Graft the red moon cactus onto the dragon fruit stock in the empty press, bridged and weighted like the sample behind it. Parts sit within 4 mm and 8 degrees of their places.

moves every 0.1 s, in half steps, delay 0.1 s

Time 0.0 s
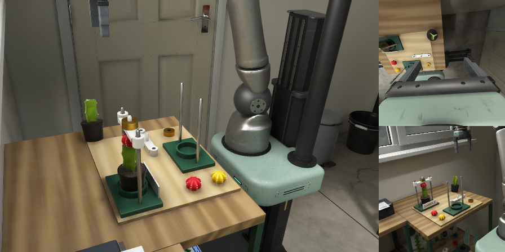C528 R446552470500600500457500590110e533511487

hold
R497512497
R494528492499502499500
R488554484493502496500
R485578475488504492500
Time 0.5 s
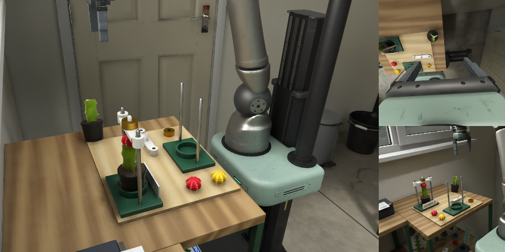C528 R445556469501600499458501591110e533511486

R482594473484506491500
R480600468482508490500
R481598470482508490500
R480594471484508491500
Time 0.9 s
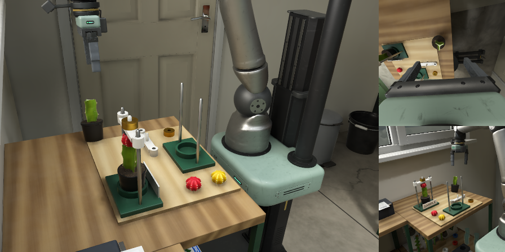C528 R441577463508599487463515592110e526513486

R485576478488506495500
R488554484494502497500
R494528492497500500500
hold
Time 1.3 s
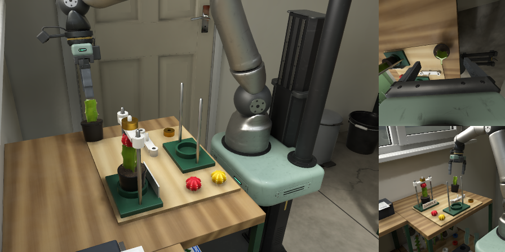C528 R438591458511597479467523591110e519516485

R500500500
hold
hold
R501506499
R503520494
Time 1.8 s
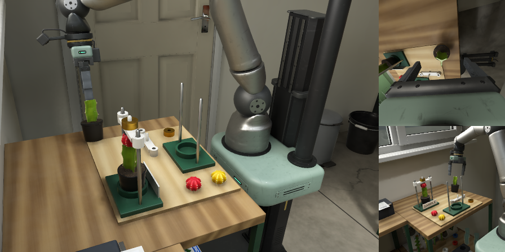C528 R438593458511597479467524591110e518516485

R505536491
R507548490
R505544491
R504534493
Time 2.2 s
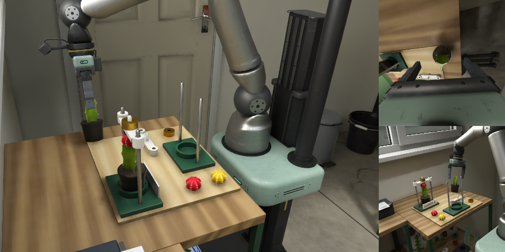C528 R438600456511597479467524591110e517516484

R503520494
hold
hold
R500504500
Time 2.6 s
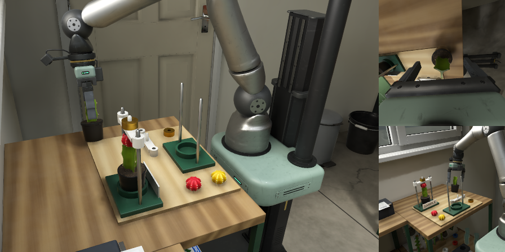C528 R439605455511597479467524591110e516517484

R503518497
R504534493499498499500
R505538491
R504534493
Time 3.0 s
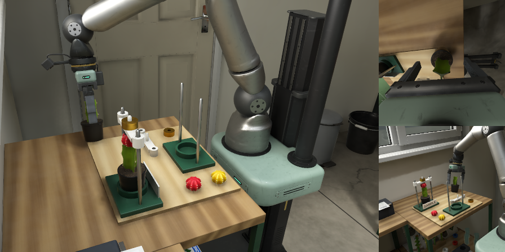C528 R439609454511597478466524591110e515518484

R504520496
R501508499
hold
hold
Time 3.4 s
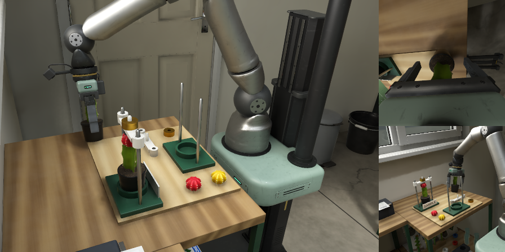C528 R440614453512597478466524591110e513518483

R500500500500500500460
R500500500500500500460
R500500500500500500460
R500500500500500500484
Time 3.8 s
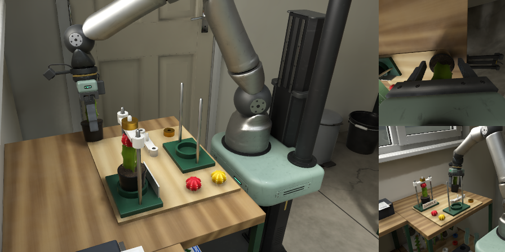C528 R440614453512597478466524591080e513518483

hold
hold
hold
hold
hold
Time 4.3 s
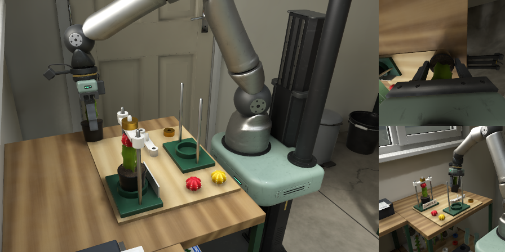C528 R440614453512597478466524591064e513518483

hold
R500500500500500500497
R500500500500500500496
R500500500500500500497
hold
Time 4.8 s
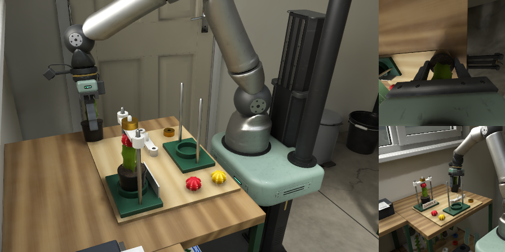C528 R440614453512597478466524591060e513518483

R500500500500500500497
R500500500500500500508
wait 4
R504480498
R510460495501494501500
R535446485504484501500
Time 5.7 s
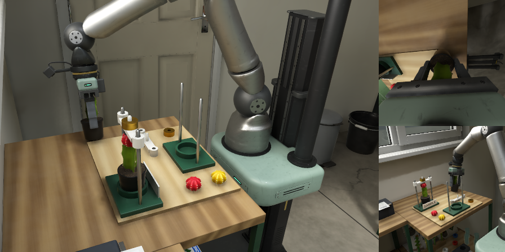C528 R441611453512597478466524591060e514518483

R558442474506474503500
R579450466507464507500
R590464460507458507500
R595476457507454507500
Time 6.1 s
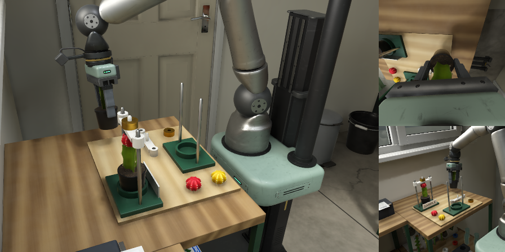C528 R455600447512598486445518581060e526513483

R595484457509450508500
R597488458508448510500
R596490460508450510500
R599490465505452510500
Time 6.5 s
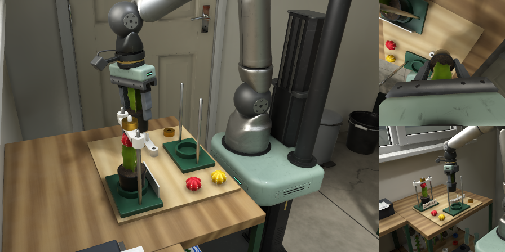C528 R476596437508600496417509556060e542509484

R600490469503456508500
R598490481503464508500
R592494491502472507500
R571496502500482503500
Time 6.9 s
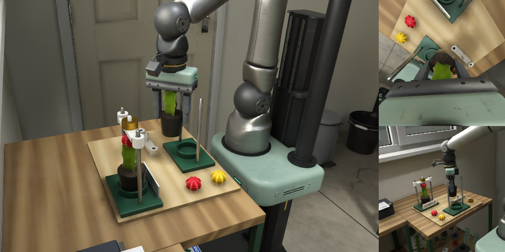C528 R498595432501600501404501528060e559508489

R544498508500492500500
R520500507
hold
R500498500500500500500
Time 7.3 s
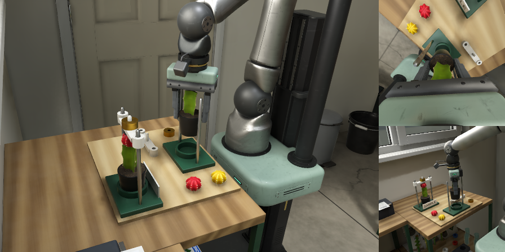C528 R507594433500600501402500522060e568509493

R499498499
hold
hold
R499516501
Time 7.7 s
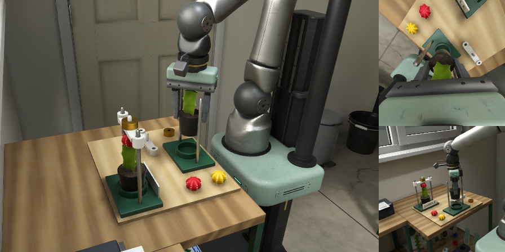C528 R507594433500600501402500522060e568509493

R499532501
R499542501
R500544500
R499544499
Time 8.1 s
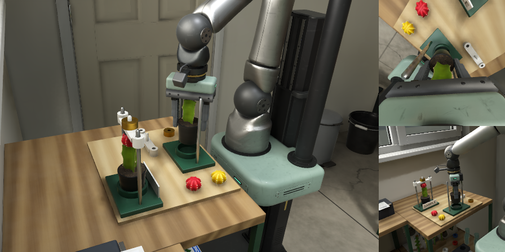C528 R506602433500600501402500522060e566509492

R500540500
R500528500
R500516500
hold
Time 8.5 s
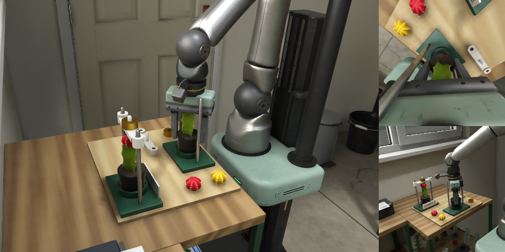C528 R506609433500600501402500522060e562508490

hold
hold
R500500500500500500512
hold
hold
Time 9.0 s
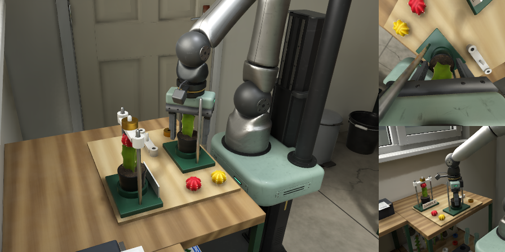C528 R506610433500600501402500522071e562508490

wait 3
R500484500
R500462500
R500436500500504500500
R499416499500506500500
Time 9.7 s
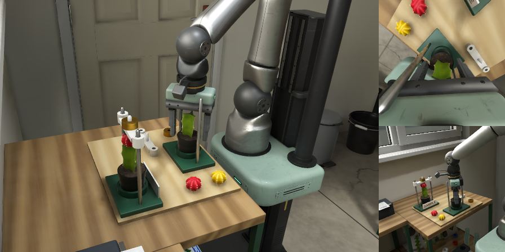C528 R506606433500600501402500522072e564508491

R500402497500508500500
R501398496500512500500
R501400487500514500500
R502410474500512500500
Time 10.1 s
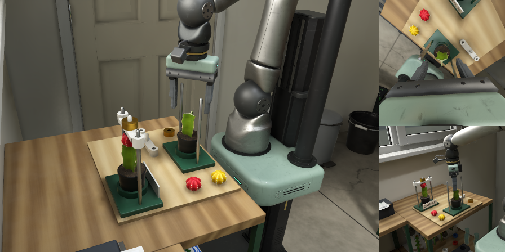C528 R506585433500600500404500528072e570509494

R504440460500510500500
R506476446500510500500
R506520433501512499500
R507554426500514500500
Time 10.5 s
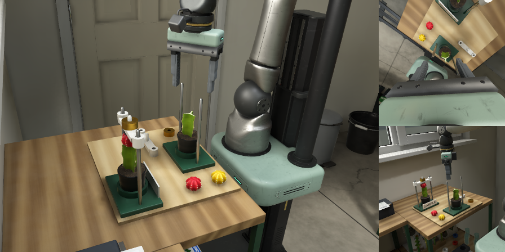C528 R507571424500600500407500536072e567509492

R508574429499514499500
R508582434499514499500
R506590443499512501500
R506594452499512501538
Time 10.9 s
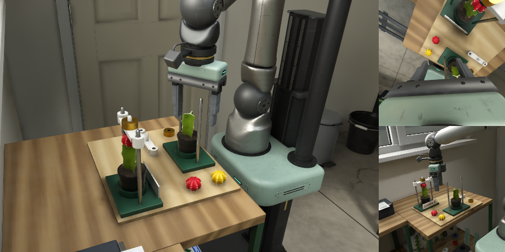C528 R509586409501600501411500546072e554508484

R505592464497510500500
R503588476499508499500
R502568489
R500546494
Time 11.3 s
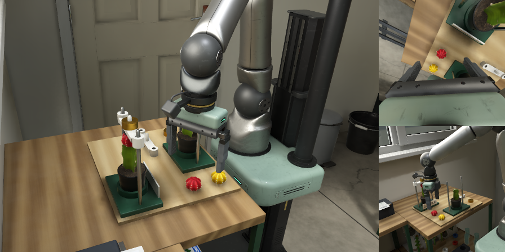C528 R510604401500600500415500553110e543510476

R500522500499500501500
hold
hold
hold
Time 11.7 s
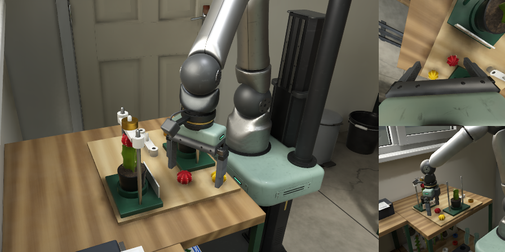C528 R510613400500600500416500554110e540511474

R499484501500498500500
R500464500500492500500
R500440500500480500500
R500422500500466500500
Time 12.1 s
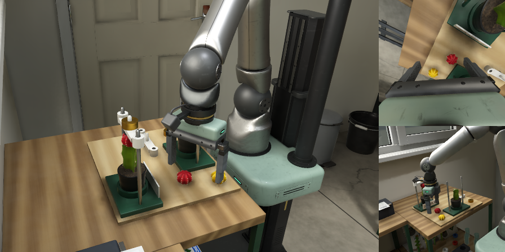C528 R510610400500600500415500552110e542510475

R499418501500460500500
R497430503501460501460
R495456506500466500460
R491486510500474500463
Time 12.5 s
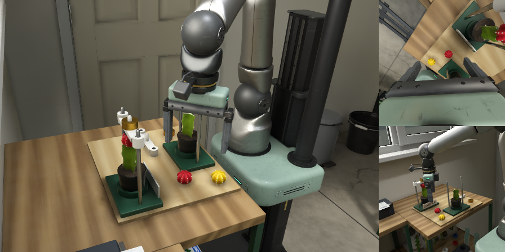C528 R509592400500600500403500525102e547509479

R485524514501472499500
R485554516500466500500
R485578516500466500500
R487590515500468500500
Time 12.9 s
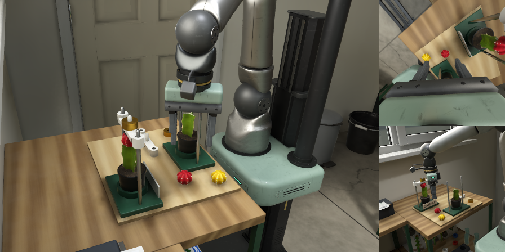C528 R507596403500600500400500502065e547509479

R489590509500480500500
R495580506
R497562503
R499540501
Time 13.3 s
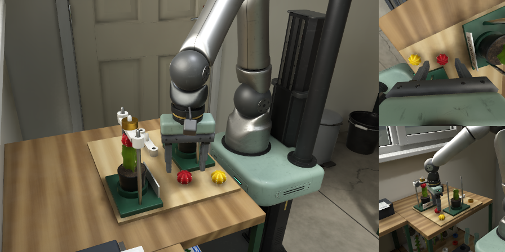C528 R504615406501600500401501487065e539511475

R500518500
R500506500
hold
hold
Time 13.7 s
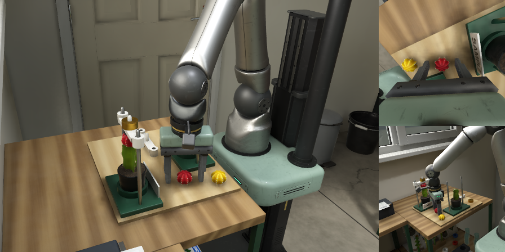C528 R504621406500600500401500487065e537512473

R500500500500500500477
hold
hold
hold
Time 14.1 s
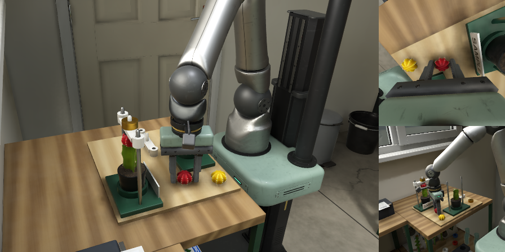C528 R504621406500600500401500487042e537512473

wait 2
R500500500500500500497
R500500500500500500496
hold
R500500500500500500497
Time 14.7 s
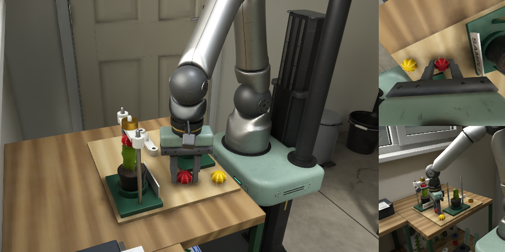C528 R504621406500600500401500487038e537512473

hold
R500500500500500500496
R500500500500500500509
hold
hold
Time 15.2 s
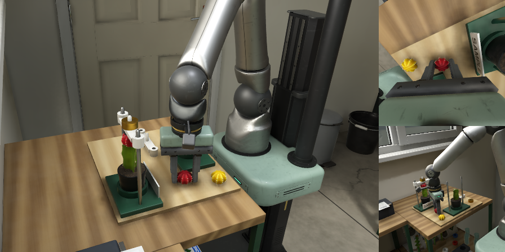C528 R504621406500600500401500487037e537512473

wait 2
R500484500
R500464500
R499442501
R497426503
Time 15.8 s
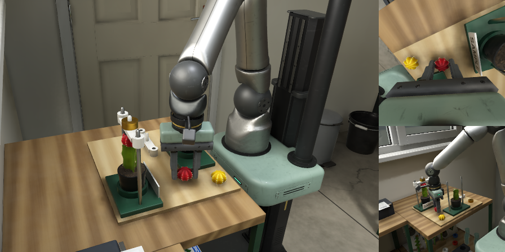C528 R504617406500600500401500487037e539511475

R495414509500502500500
R488408513
R479412524
R471424536
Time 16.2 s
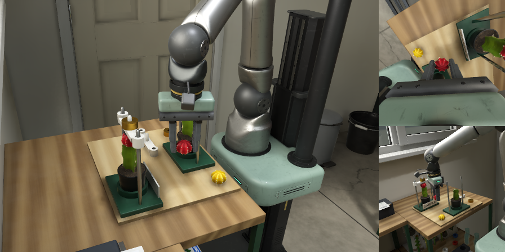C528 R503598408500600500401500488037e547509480

R461446549500502500500
R461468559
R482486565
R509492565
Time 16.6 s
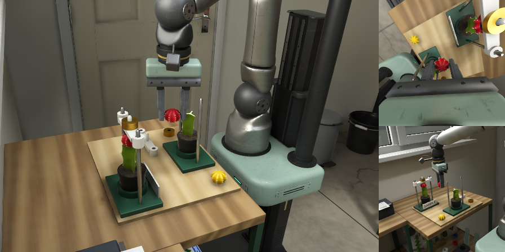C528 R495586418500600499401500488037e553508485

R535494556501502501500e569502525
R552498547
R548500533
R534500519
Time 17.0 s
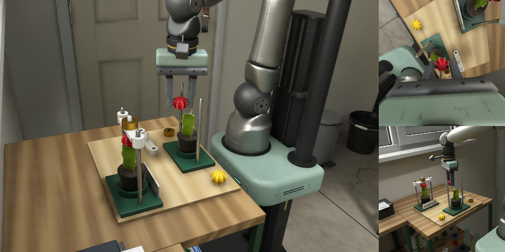C528 R502585430499600500401499489037e568509491

R517500508
hold
hold
R499508501
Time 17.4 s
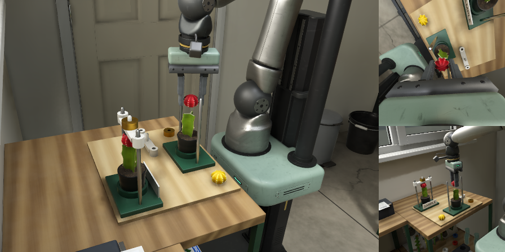C528 R506584433500600500401500489037e573510493

R499514501
R500518500
R500518500500498500500
R499514499
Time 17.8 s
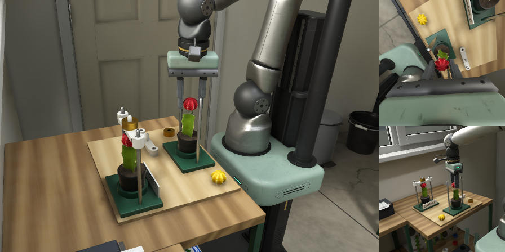C528 R506587433500600500401500489037e572510493

R499510499
hold
hold
hold
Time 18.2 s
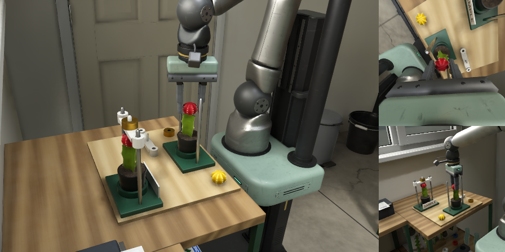C528 R506589433500600500401500488037e571509492

R500500500500500500510
hold
hold
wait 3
R500484500
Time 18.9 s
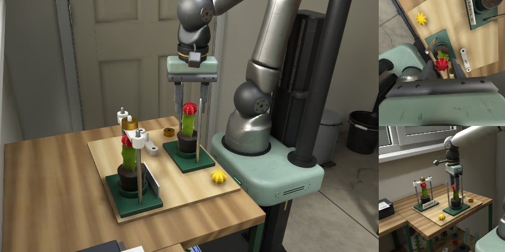C528 R506589433500600500401500488047e571509492

R500466500500498500500
R494448497500496500500
R484440494500492500500
R465456485500490500500
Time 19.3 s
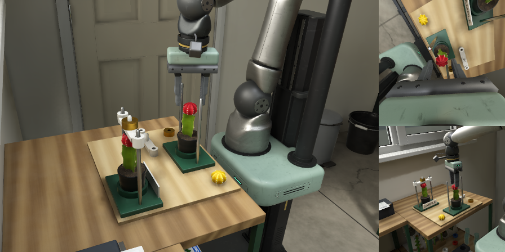C528 R506583433500600500401500487047e572510493

R449482481500490500500
R439514496500488500500
R437538516500484500500
R441556536500482500500
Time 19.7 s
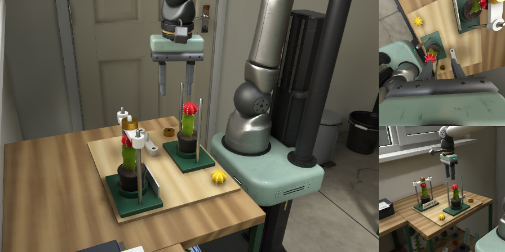C528 R495578431500600500402500479047e563508490

R446566548500482500500
R452570551500482500500
R456574546500482500500
R468578533499486501500
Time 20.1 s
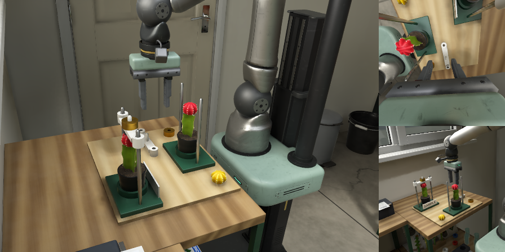C528 R483592440501600500406501465047e555508488

R483578519500490503540
R492560509501494501540
R497538503500496500540
R500520500500498500523
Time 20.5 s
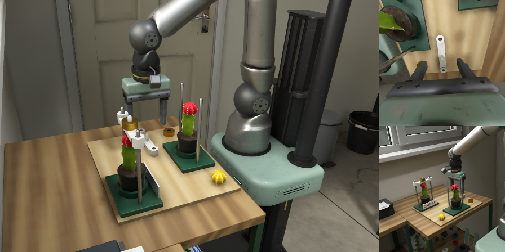C528 R478608445500600500410500457087e548509486

hold
R501500499
hold
hold
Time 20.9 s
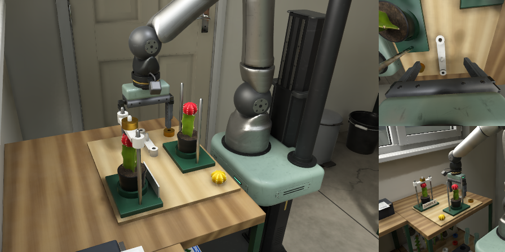C528 R478611445500600500410500457110e547509485

hold
R500510500
R500522500
R500534500
R500540500
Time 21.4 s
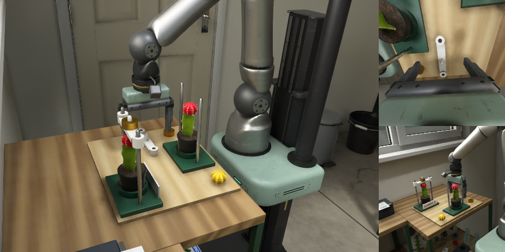C528 R478614445500600500410500457110e545509485

R500534500
R500522500
R500510500
hold
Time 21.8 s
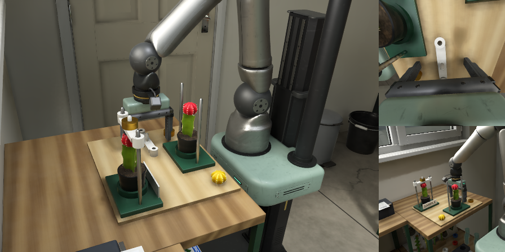C528 R478620445500600500410500457110e541509484

hold
R500500500499502501460
R500500500500502500460
R500500500500500500460
R500500500500500500460
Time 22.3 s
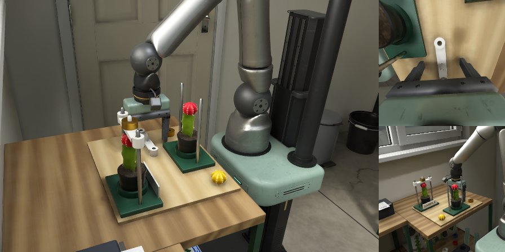C528 R478620445500600500410500457074e541509484

R501500501500500500462
R500500500
hold
hold
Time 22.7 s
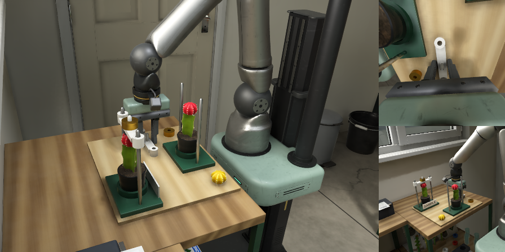C528 R478620445500600500410500457027e541509484

R500500500500500500497
R500500500500500500496
R500500500500500500497
hold
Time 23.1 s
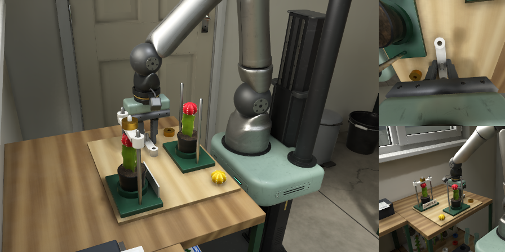C528 R478620445500600500410500457022e541509484

R500500500500500500497
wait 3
R500484500
R500464500
R500440500
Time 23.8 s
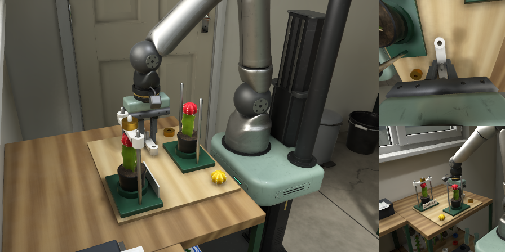C528 R478618445500600500410500457021e542509484

R503422500
R508408497
R511404494
R518404492
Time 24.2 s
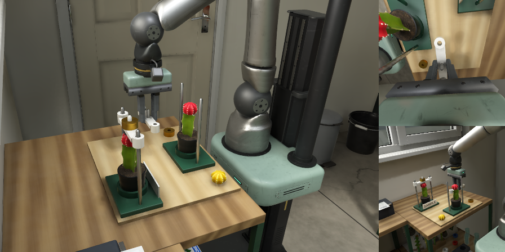C528 R480600444500600500410500457021e551508487

R526406489
R539410484
R550420478
R564434474
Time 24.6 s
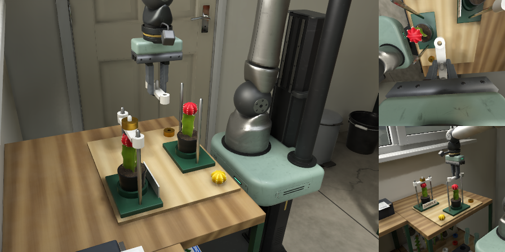C528 R487579441500600500410500457021e561508490

R573448469e549506509
R571464469
R559480473
R540502482
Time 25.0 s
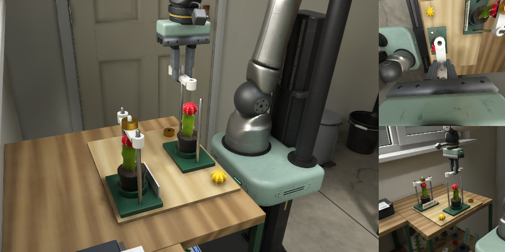C528 R502569435499600500410500457021e571509492

R522516490
R508514497
hold
hold
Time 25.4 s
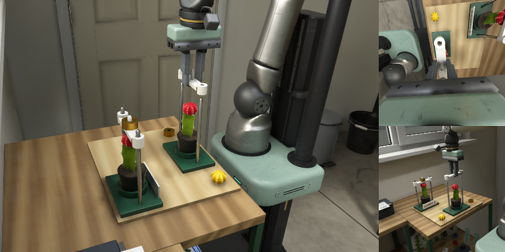C528 R506571433500600500410500457021e574510493

hold
R497508500
R497518500
R499524501
R500524500
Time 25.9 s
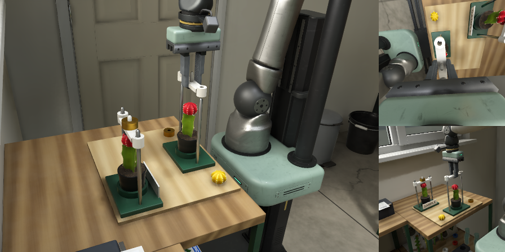C528 R506573433500600500410500457021e574510493

R500524500
R500524500
R500522500
R500520500
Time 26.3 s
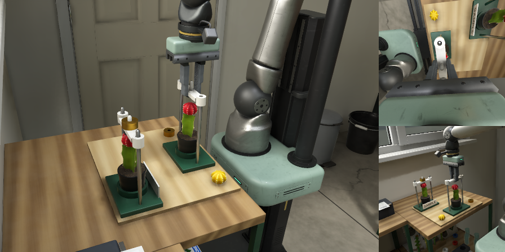C528 R506578433500600500410500457021e573510493

R500518500
R500512500
R500506500
hold
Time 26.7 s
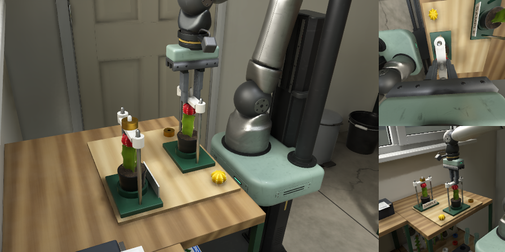C528 R506582433500600500410500457021e573510493

hold
R500500500500500500512
hold
hold
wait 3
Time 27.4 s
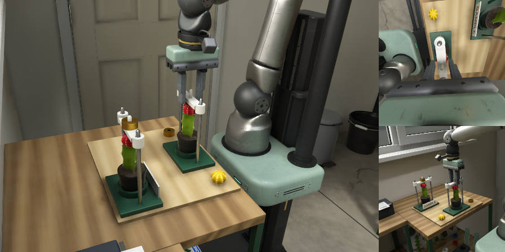C528 R506583433500600500410500457034e573510493

hold
hold
R499484501
R497464506
R491450522
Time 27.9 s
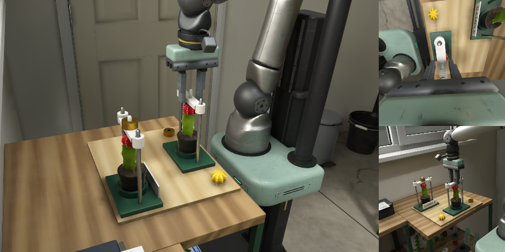C528 R506581433500600500410500457033e573510493

R479446541
R467462564
R459488581
R460522583
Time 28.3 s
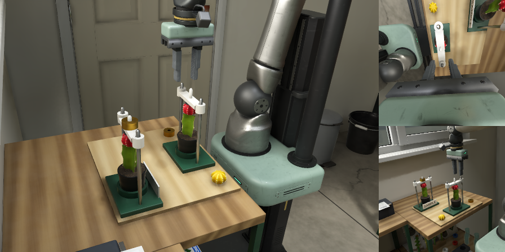C528 R503571440500600500410500457033e575510495

R465552571
R473578551
R482594535
R490602520
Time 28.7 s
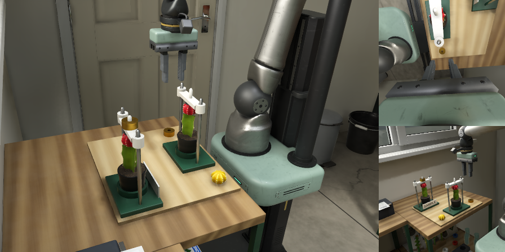C528 R494581458500600499410500457033e575510495

R494604513500500500540
R497600506500500500540
R500590503501500501540
R500568500501500501536
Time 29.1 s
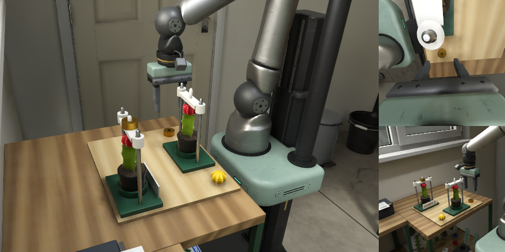C528 R492604461501600500410500457074e568509493

R500544500
R500520500
R501506499
hold
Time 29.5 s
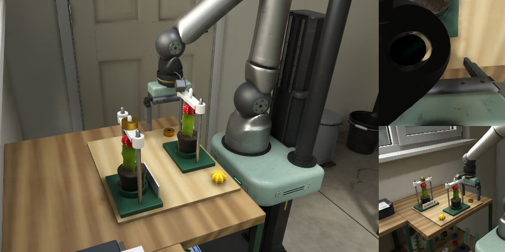C528 R492615461500600500410500457110e563508492

hold
R499512501
R499524501
R500526500
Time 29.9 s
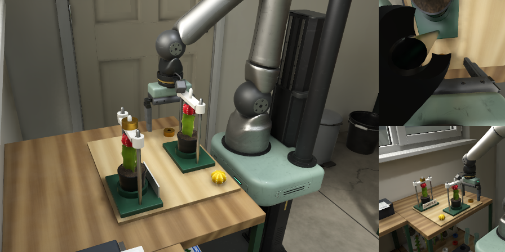C528 R492615461500600500410500457110e562508491

R501522499
R500514500
hold
hold
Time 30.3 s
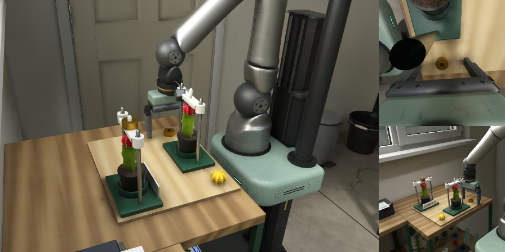C528 R492621461500600500410500457110e559508490

hold
R500500500499500501460
R500500500499500501460
R500500500500500500460
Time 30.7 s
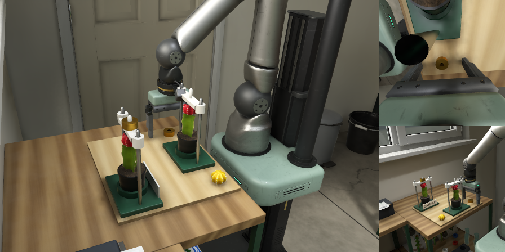C528 R492621461499600500410499457086e559508490

R500500500499500499466
hold
hold
hold
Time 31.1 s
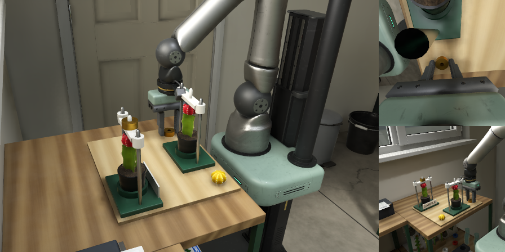C528 R492621461500600499410500457037e559508490

hold
R500500500500500500497
hold
R500500500500500500497
hold
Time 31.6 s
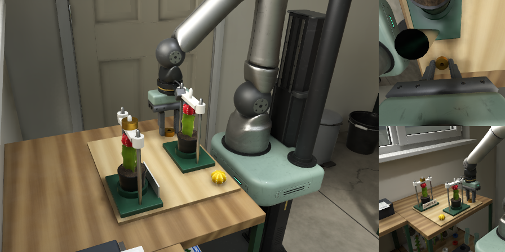C528 R492621461500600499410500457034e559508490

R500500500500500500497
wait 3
R500482500
R500458500
R500430500
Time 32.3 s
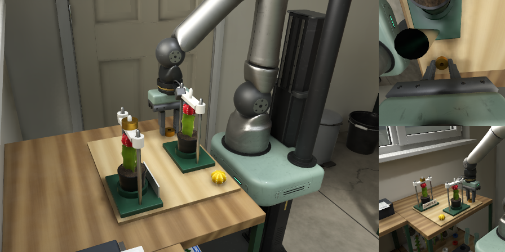C528 R492619461500600499410500457031e560508491

R500410500e551506509
R500396500
R500392500
R501392499
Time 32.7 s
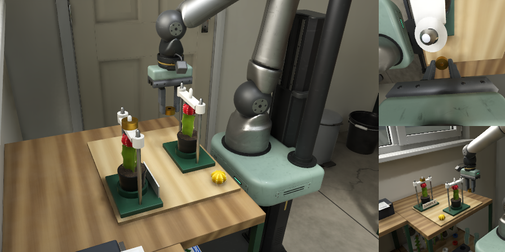C528 R492604461500600499410499457031e571509493

R504394493
R510400477
R520410456503500500500
R533434433
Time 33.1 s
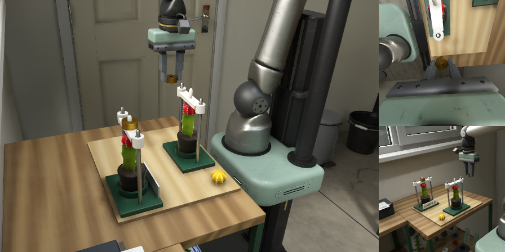C528 R493580460500600499410499457031e576511495

R541460416
R542482411
R540500417
R527516443e494498489
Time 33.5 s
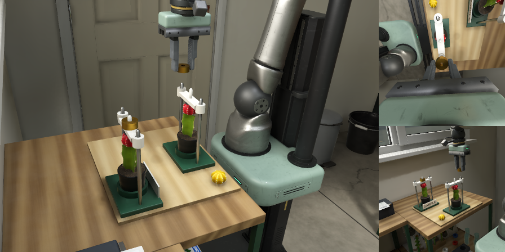C528 R502567442500600501410500457031e575510495

R513524471
R505518491
R501506499
hold
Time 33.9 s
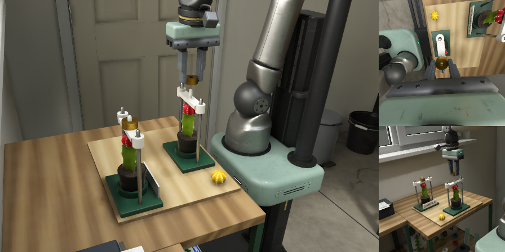C528 R506570434500600501410500457031e574510493

hold
R500510500
R500520500
R500522500
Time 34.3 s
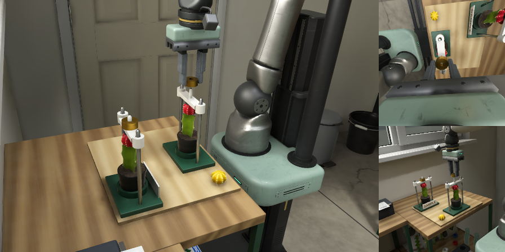C528 R506571434500600500410500457031e574510493

R500522500
R500524500
R500522500
R500518500
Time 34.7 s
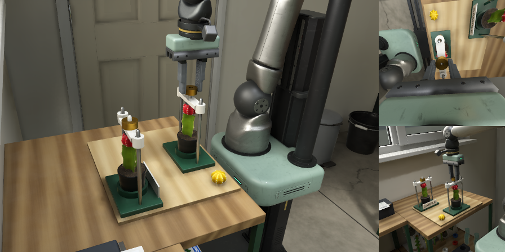C528 R506577434500600500410500457031e573510493

R500512500
hold
R500502500
hold
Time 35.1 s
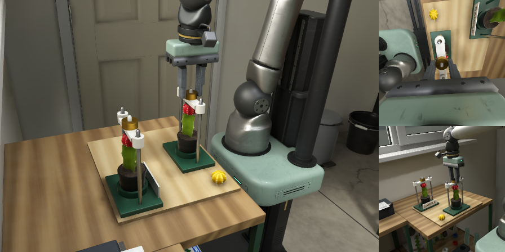C528 R506579434500600500410500457031e573510493

hold
R500498500500500500512
hold
R500500500
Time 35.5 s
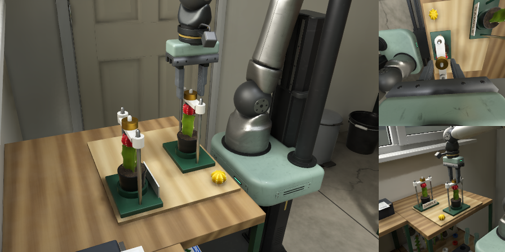C528 R506579433500600500410500457043e573510493

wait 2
R500486500
R500468500
R500446500
R501430501
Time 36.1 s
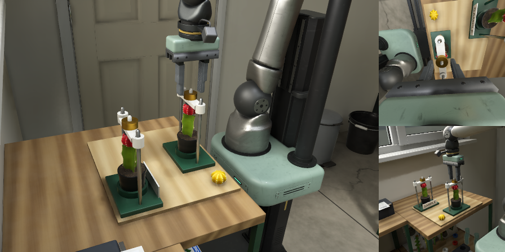C528 R506577433500600500410500457043e573510493

R508418510
R512418514
R510448509
R503484503e495500509
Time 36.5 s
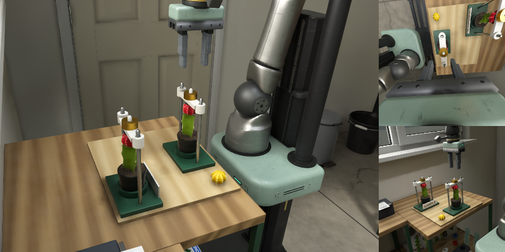C528 R507559435500600500410500457043e575510494

Re488498513
R501496501500500500540
R512472514500500500540e505502515
R523450526500500500540
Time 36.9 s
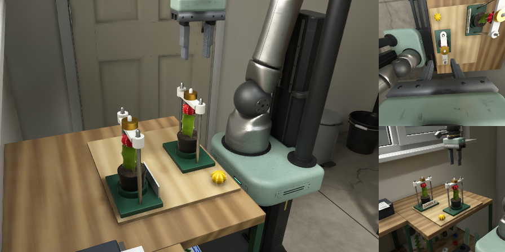C528 R508556436500600500410500457051e574510496

R523454526500500500528
R518472516
R510488509
hold
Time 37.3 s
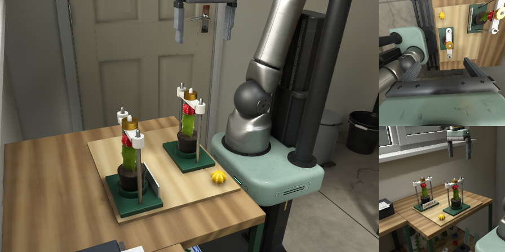C528 R512547440500600500410500457110e577511499

hold
hold
hold
hold
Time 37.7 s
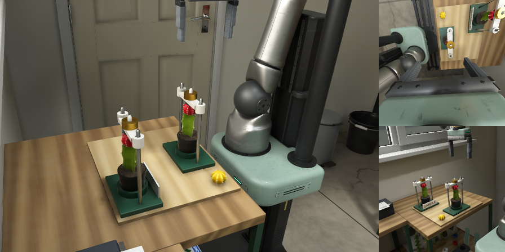C528 R513547441500600500410500457110e578511500

hold
hold
hold
hold
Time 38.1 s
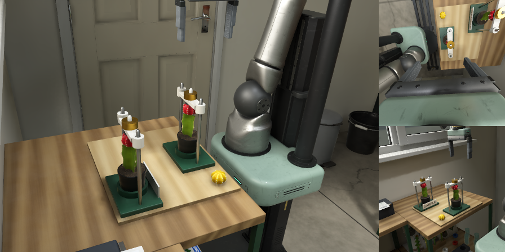C528 R513547441500600500410500457110e578511500

done
